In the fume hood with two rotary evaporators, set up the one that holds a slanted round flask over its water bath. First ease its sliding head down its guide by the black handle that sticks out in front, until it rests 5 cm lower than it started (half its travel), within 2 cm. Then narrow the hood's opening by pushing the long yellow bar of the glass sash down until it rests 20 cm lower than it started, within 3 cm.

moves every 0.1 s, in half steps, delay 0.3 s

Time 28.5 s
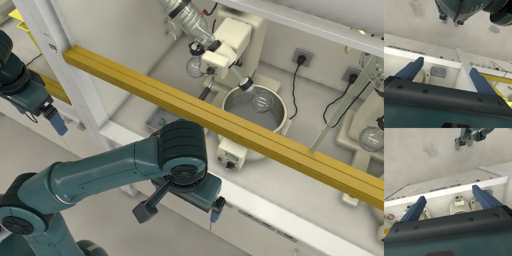C558 R496641295501600500413501550110e431623289 L414642344500600499413500550110e348623342

hold
R500508504504502501500
R501522513511504506500
R503540525517508511500
R507558537526510516500
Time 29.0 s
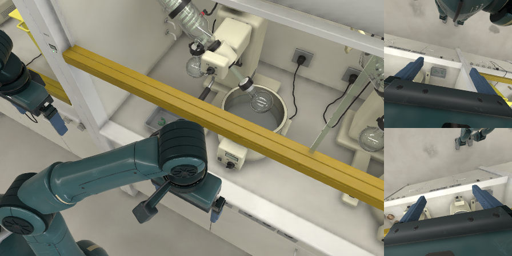C558 R496642295501600500414501550110e431623289 L414642344500600499413500550110e348623342

R507568543532512518500e507498498
R508570546532514518500e508498495
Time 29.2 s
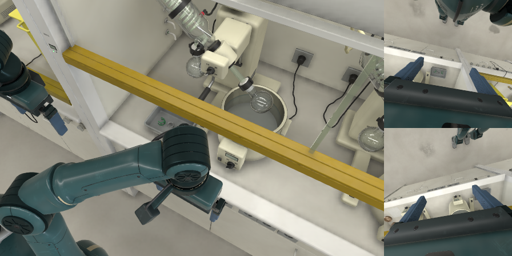C558 R496646298497600507415493553110e431623290 L414642344500600499413500550110e348623342

R506568545532514518500e512498496
R506570545532514518500e518500498
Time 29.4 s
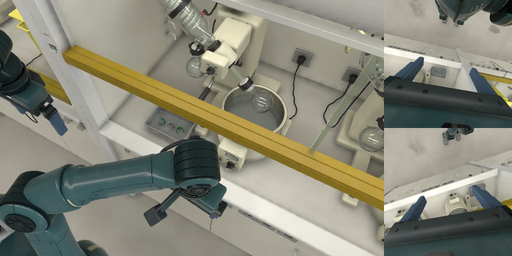C558 R497654303490598519418481555110e432623290 L414642345500600499413500550110e348623342

R508570546532514518500e522500498
R510570547531512520500e530504505
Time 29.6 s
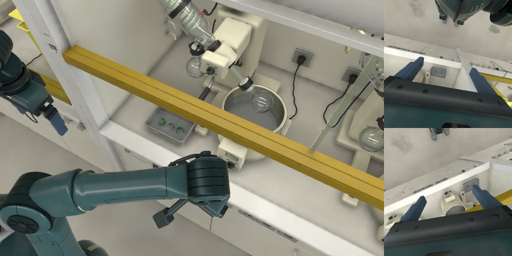C558 R498661308484594531423469556110e433623290 L414642344500600499413500550110e348623342

R511568545531512520500e536510522
R511570545531514520500e541512522
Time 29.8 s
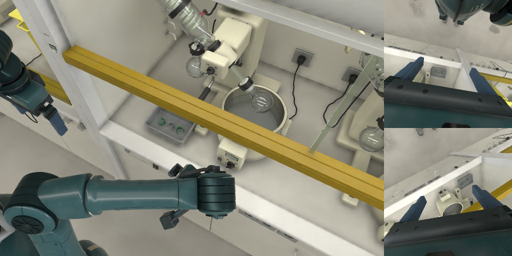C558 R498667312481590540427460556110e434623290 L414642344500600499413500550110e348623342

R510572547531514520500e546516526
R510574547531514520500e553522529
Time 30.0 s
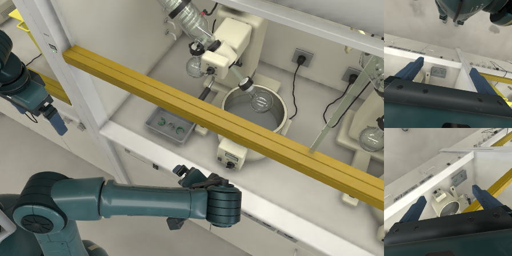C558 R499675317476583551433448553110e437624290 L414642344500600499413500550110e348623342

R514574548529514520500
R513572550528514521460
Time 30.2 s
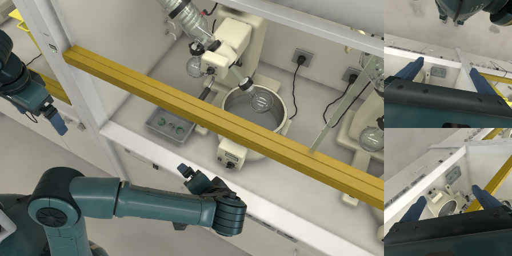C558 R501684323472572564442434548110e444626294 L414642344500600499413500550110e348623342

R512570558530514522460
R511566566528516521460
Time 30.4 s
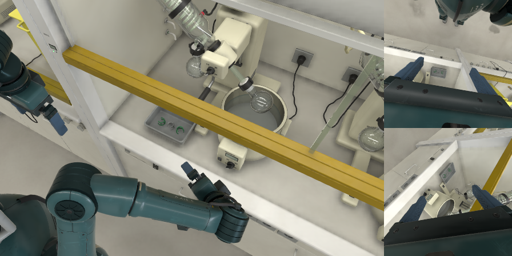C558 R502690327470564570448427545110e447627296 L414642344500600499413500550110e348623342

R511556577528516521460
R509546589528516521467e551544530
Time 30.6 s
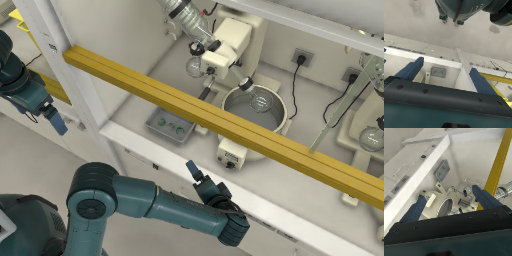C558 R503698333469554579457418539106e455630297 L414642344500600499413500550110e348623342

R507532599528516523500e533550549
R507518605526516523500e511556566
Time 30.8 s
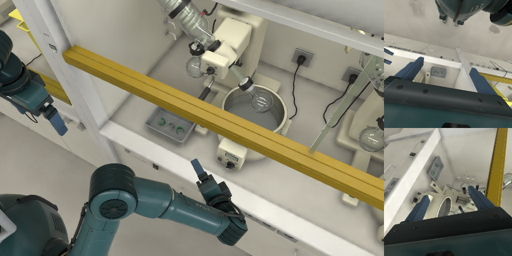C558 R504705341470542585466411532088e462633298 L414642344500600499413500550110e348623342

R505506611526518523500e490558576
R502498614528518523500e475558576
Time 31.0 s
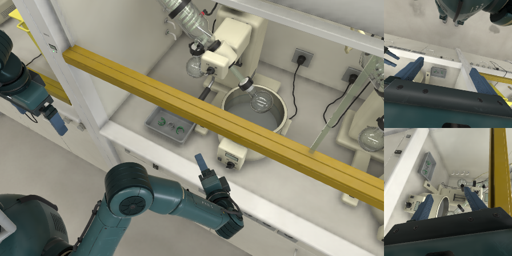C558 R505710351472530591475406524070e468638301 L414642344500600499413500550110e348623342

R500494611524516520500e466556573
R501492610518512513500e457556569
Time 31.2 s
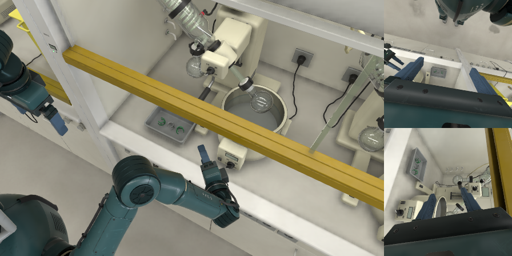C558 R506711362475519595485402516059e470644308 L414642344500600499413500550110e348623342

R499494592512508509500e457550556
R496496561e470532534
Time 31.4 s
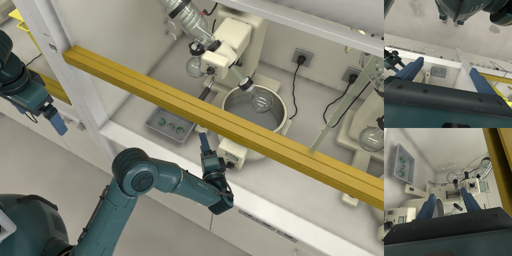C558 R506711374480508598494400507059e468650316 L414642345500600499413500550110e348623342

R496496533e485514516
hold
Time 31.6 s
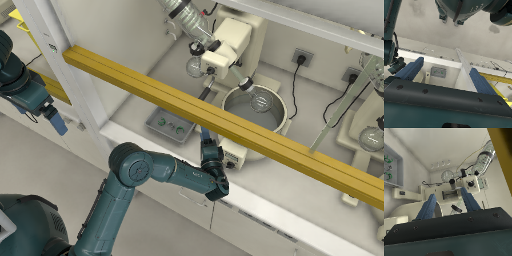C558 R507711387484501599500400501059e461659326 L414642345500600499413500550110e348624342

hold
hold
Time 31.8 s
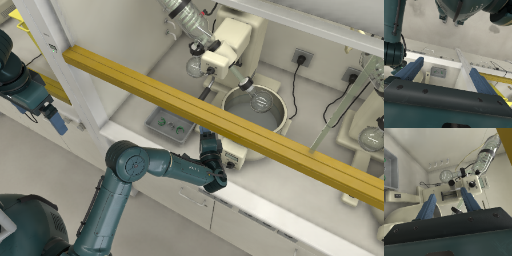C558 R506710391485500599500400500059e460660327 L414642345500600499413500550110e348624342

R499498515
R499494530
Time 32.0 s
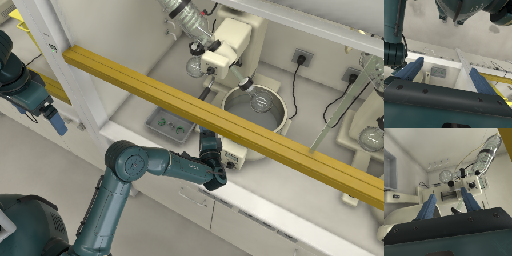C558 R506710392485500599500400500059e460661328 L414642344500600499413500550110e348623342

R498492551
R500492566
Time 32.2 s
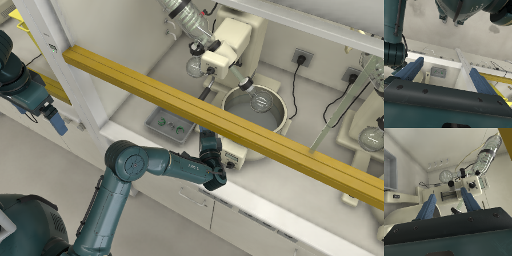C558 R506710392485500599500400500059e460661328 L414642345500600499413500550110e348623342

R499492575
R499494575
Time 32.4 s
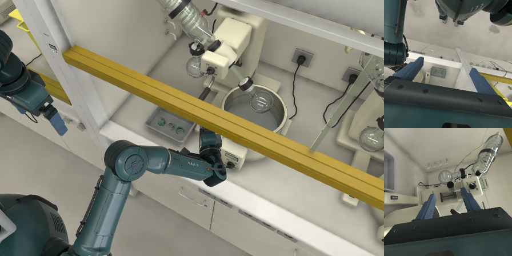C558 R506710396485500599500400500059e459661328 L414642344500600499413500550110e348623342

R499498570
R500498562500500500460
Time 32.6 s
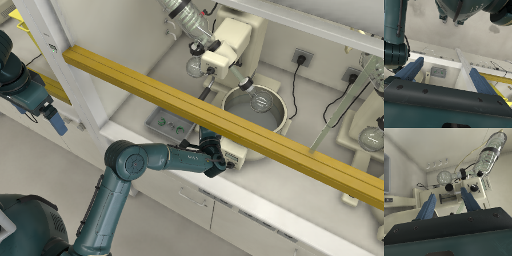C558 R506708406484500599500400500059e459664330 L414642345500600499413500550110e348623342

R500500545500500500460
R500500528500502500460
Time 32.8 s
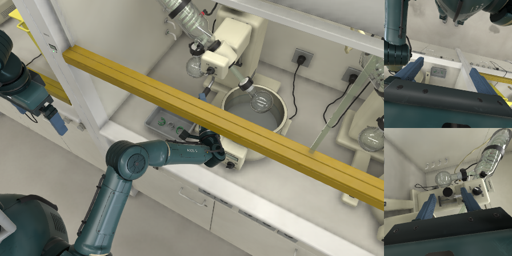C558 R506708412484500599500400500059e459665330 L414642344500600499413500550110e348623342

R502498511500502500460
R501500503500500500465
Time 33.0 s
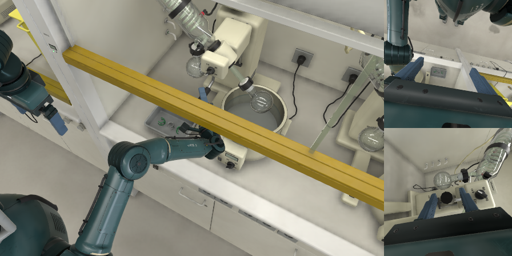C558 R506708418484500599500400500048e459668332 L414642345500600499413500550110e348623342

hold
hold
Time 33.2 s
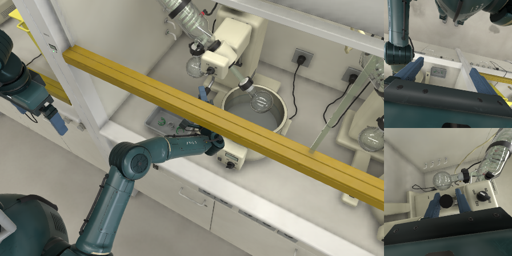C558 R506708421485500599500400500030e459670332 L414642345500600499413500550110e348623342

R500506500
R500514500
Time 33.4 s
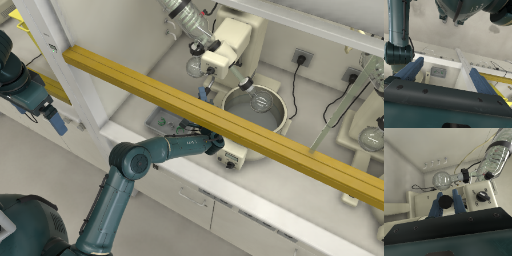C558 R506708421485500599500400500022e460670332 L414642344500600499413500550110e348623342

R500526500
R500542500
R500550500
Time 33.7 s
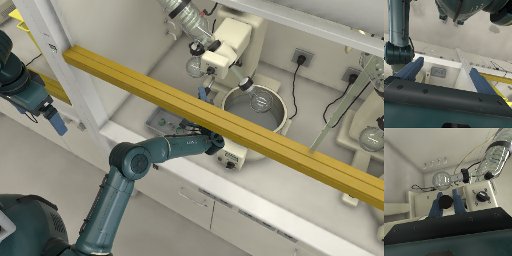C558 R506708421485500599500400500022e460670332 L414642344500600499413500550110e348623342

R500552500
R501548498
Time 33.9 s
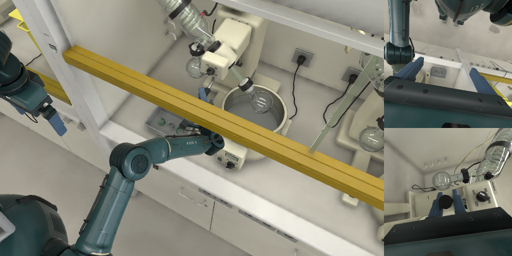C558 R506709421485500599500400500022e460671333 L413642344500600499413500550110e348623342

R501546498
R501540498
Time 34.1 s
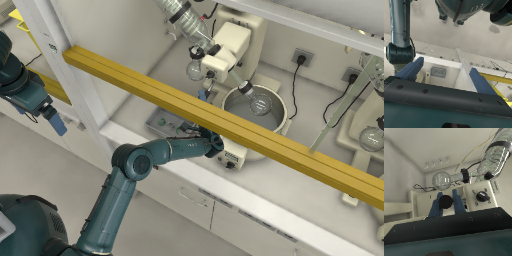C558 R506714421484499599500400499022e461675333 L413642344500600499413500550110e348623342

R501530498
R501520498
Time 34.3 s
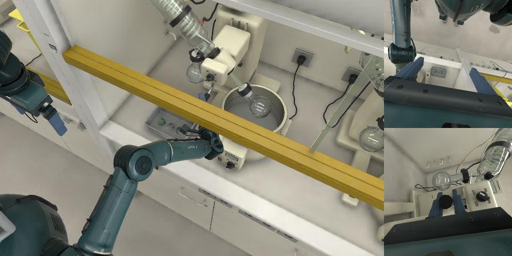C558 R506717421484499599500400499022e461676334 L413642344500600499413500550110e348623342

hold
hold
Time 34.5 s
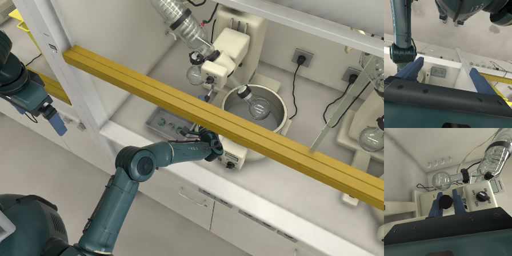C558 R506720421484499599500400499022e462679334 L414642344500600499413500550110e348623342

R501506498498500499540
R500502496498500499540
R496498481500500500540
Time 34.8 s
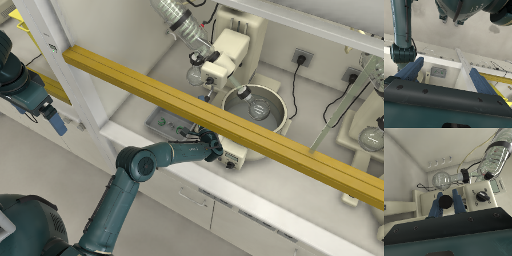C558 R506720421484499599500400499022e462679334 L413642344500600499413500550110e348623342

R488494463500500500540
R481496437500500500540e477470500
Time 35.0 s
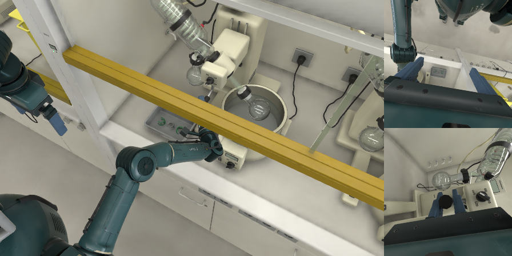C558 R506720421484500599500400500023e462679334 L414642344500600499413500550110e348623342

R475498413500500500540e473464498
R474496405500500500540
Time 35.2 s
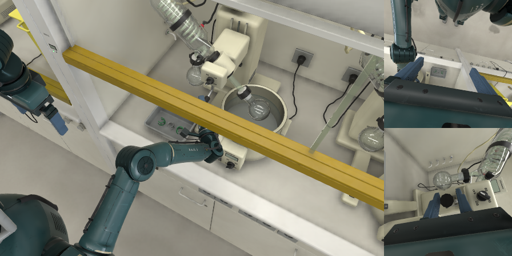C558 R506721419485500599500400500041e461677334 L414642345500600499413500550110e348623342

R473492402500498500540
R473486402500498500532
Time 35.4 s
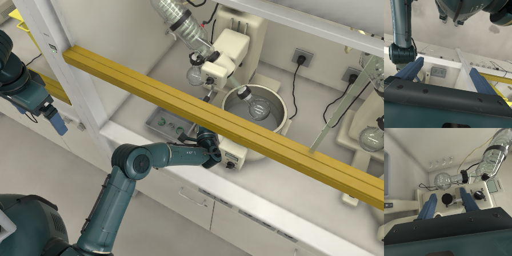C558 R504720413485500599500400500059e459674334 L414642344500600499413500550110e348624342

R472478406
R471472408
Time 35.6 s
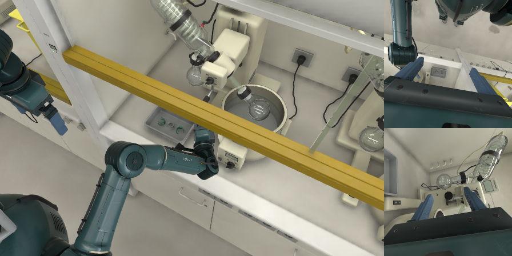C558 R500720399485500599500400500082e455667333 L414642345500600499413500550110e348623342

R474468406e502450471
R475462409e512440457
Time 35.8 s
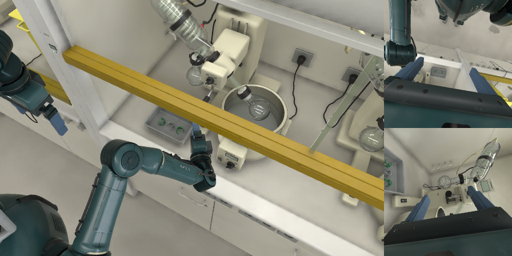C558 R498719391485500599500400500095e455665332 L414642344500600499413500550110e348623342

R477454414e510438452
R485436428e495436451
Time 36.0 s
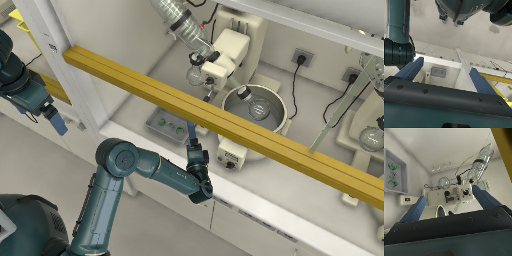C558 R495715379485500599500400500109e454658328 L414642345500600499413500550110e348623342

R495420447e487426437
R503408469e473430436
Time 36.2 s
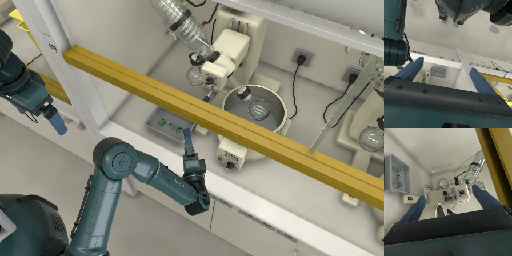C558 R493712371485500599500400500109e454654326 L414642345500600499413500550110e348623342

R512402485e460442448
R522406504e462460464
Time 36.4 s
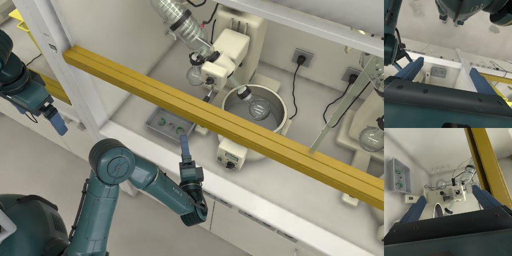C558 R491706363485500599500400500109e454647321 L414642344500600499413500550110e348623342

R532416523
R542452542
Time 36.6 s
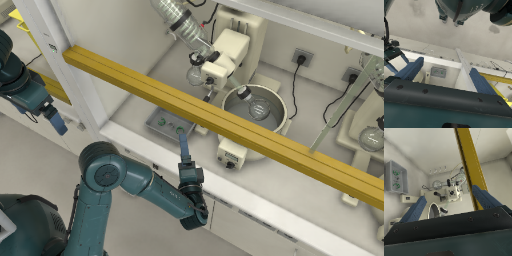C558 R491696359485500599500400500109e451640313 L414642344500600499413500550110e348624342

R548486555502502501500
R540504547e524522522
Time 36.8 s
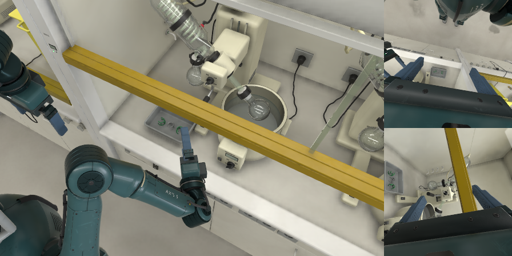C558 R493685359485500599500400500109e447635309 L414642344500600499413500550110e348623342

R525506531e512522524
R510504512
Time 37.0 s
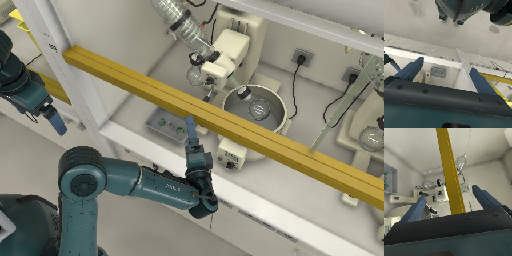C558 R497679363484501599500400501109e446634308 L413642344500600499413500550110e348623342

hold
R500502500
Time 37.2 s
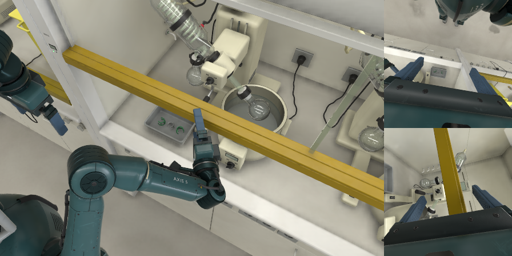C558 R502679369485500599500400500109e449636310 L414642345500600499413500550110e348623342

hold
hold
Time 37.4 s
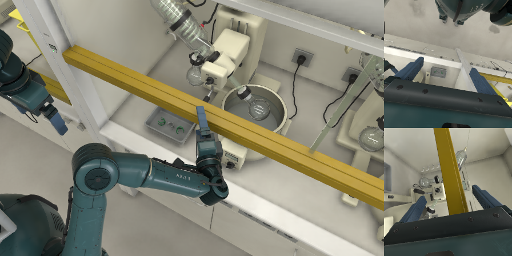C558 R503680371485500599500400500109e450638312 L414642345500600499413500550110e348623342

hold
R500506500
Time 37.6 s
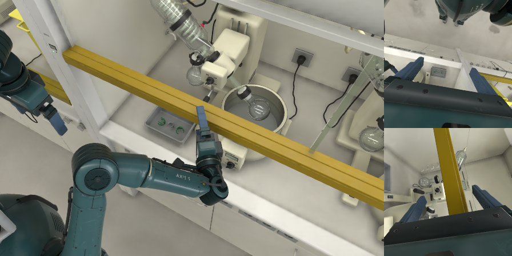C558 R503680370485500599500400500109e450638312 L414642344500600499413500550110e348623342

R500514500
R500526500
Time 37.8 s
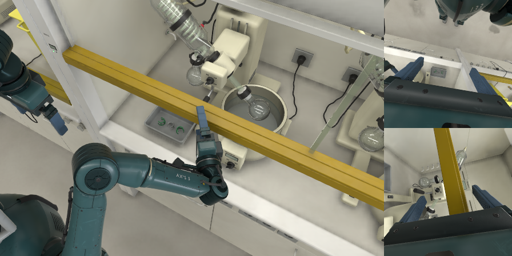C558 R503680371485500599500400500109e450638312 L414642345500600499413500550110e348623342

R500538500
R501552498
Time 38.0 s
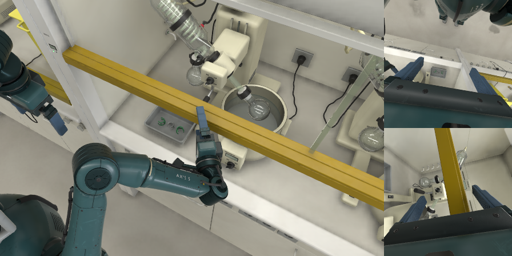C558 R503681371485500599500400500109e450638312 L414642344500600499413500550110e348623342

R501568498
R500592496
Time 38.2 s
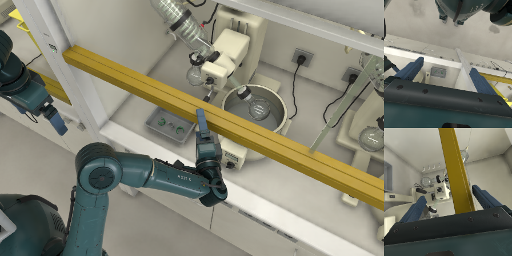C558 R503684371485500599500400500109e451639313 L414642344500600499413500550110e348623342

R500594496
R500586496e532546527
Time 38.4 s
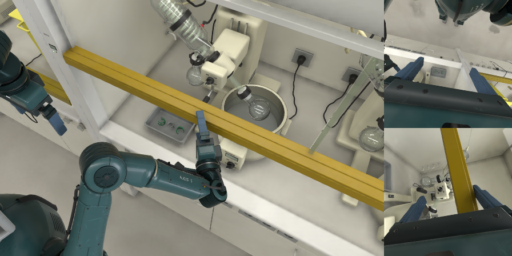C558 R503689371485498599499400498110e455642315 L413642344500600499413500550110e348623342

R501580498497500501500
R500582496
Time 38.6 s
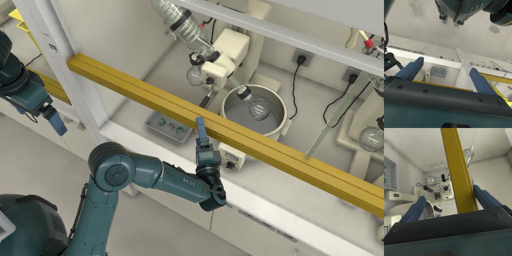C558 R503696371485499599499400499110e457644316 L413642344500600499413500550110e348623342

R500584496
R500588496
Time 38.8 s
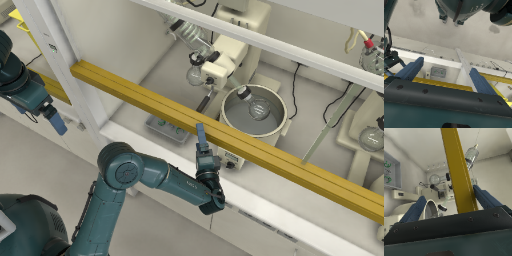C558 R503703371485499599499400499110e460648319 L413642345500600499413500550110e348623342

R500586496
R500584496
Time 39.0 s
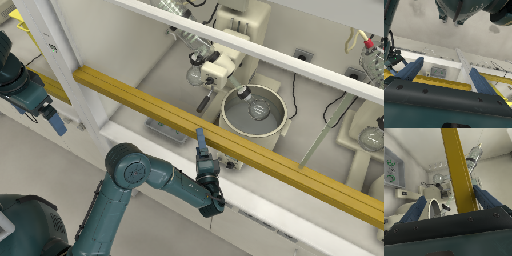C558 R503710371485499599499400499110e463653321 L413642344500600499413500550110e348623342

R500582496e520562520
R500572496e513562522
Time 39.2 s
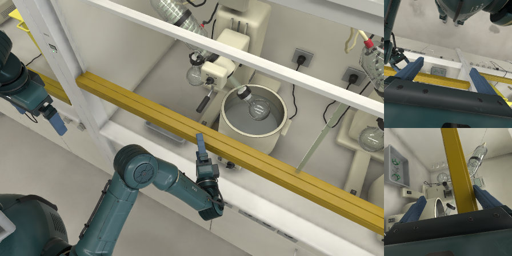C558 R503720371485499599499400499110e468660323 L413642344500600499413500550110e348623342

R500560496e509550516
R500542496e507532509
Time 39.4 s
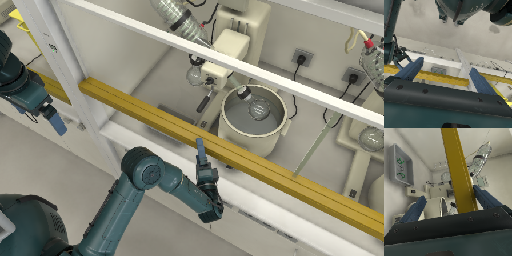C558 R503725371485499599499400499110e470663324 L413642344500600499413500550110e348623342

R500530496e504522506
R500520496
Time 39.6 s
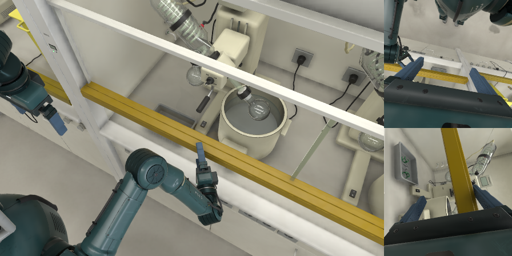C558 R503731371485499599500400499110e471669326 L413642345500600499413500550110e348623342

hold
hold
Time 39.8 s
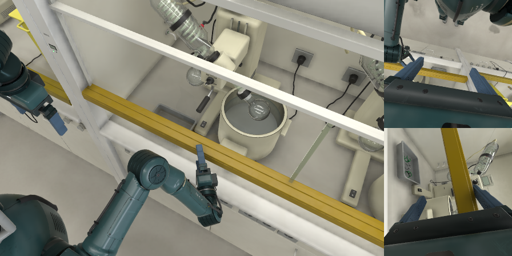C558 R503734371485499599500400499110e471672327 L413642344500600499413500550110e348624342

hold
R500496494
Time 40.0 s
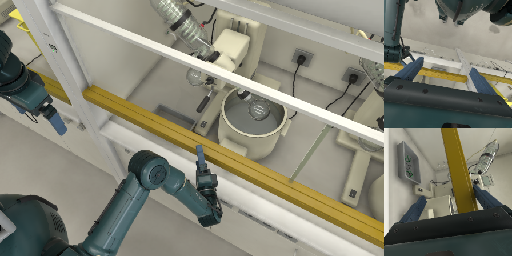C558 R503735371485499599500400499110e471674328 L413642344500600499413500550110e348624342

R499480487
R495464464
R487462439
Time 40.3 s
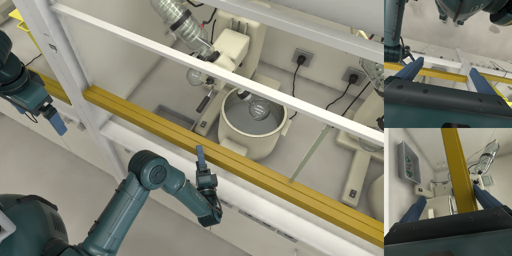C558 R503735371485499599500400499110e471674328 L413642344500600499413500550110e348624342

R484472423
R484486423e521484478
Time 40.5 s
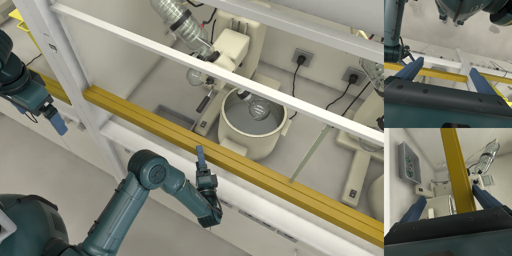C558 R503733370485500599500400500109e471672327 L414642345500600499413500550110e348624342

R490494441e527486474
R495498462e524486477
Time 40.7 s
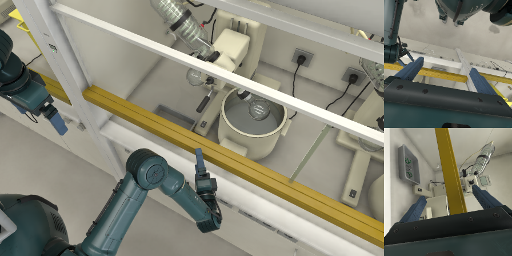C558 R502729363485500599500400500109e471668326 L414642345500600499413500550110e348624342

R496500483e517492483
R497500497e507496494
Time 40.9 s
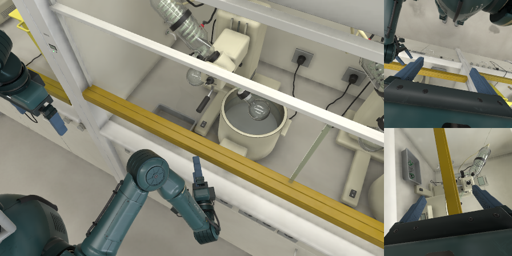C558 R500728355485500599500400500109e473666323 L414642344500600499413500550110e348624342

hold
R500500500
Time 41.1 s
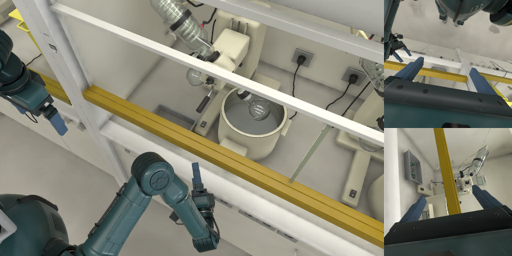C558 R500727350486500599500400500109e475665321 L414642344500600499413500550110e348624342

hold
hold
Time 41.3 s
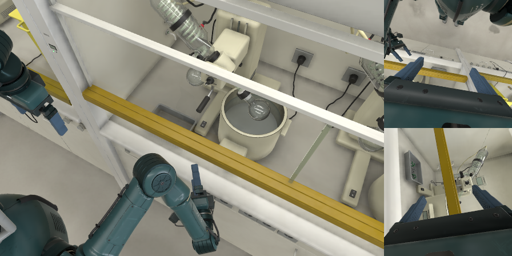C558 R500727350485500599500400500109e476664320 L414642344500600499413500550110e348623342

hold
hold
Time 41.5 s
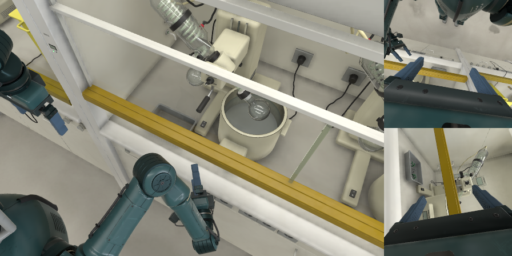C558 R500727350485500599500400500109e476664320 L414642344500600499413500550110e348623342

hold
hold
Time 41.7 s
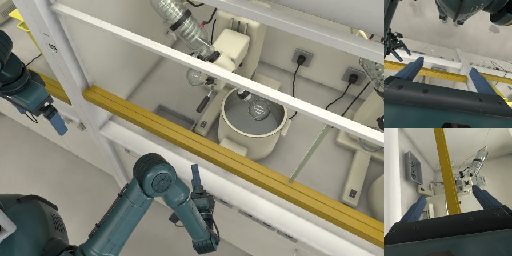C558 R500727350485500599500400500109e476664320 L414642344500600499413500550110e348623342

hold
hold
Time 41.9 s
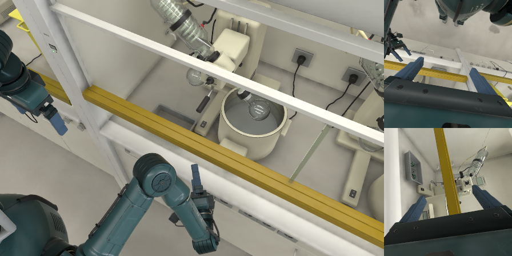C558 R500727350485500599500400500109e476664320 L414642344500600499413500550110e348623342

hold
hold
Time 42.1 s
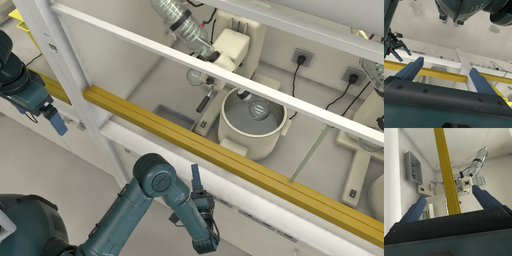C558 R500727350485500599500400500109e476664320 L414642344500600499413500550110e348623342

done
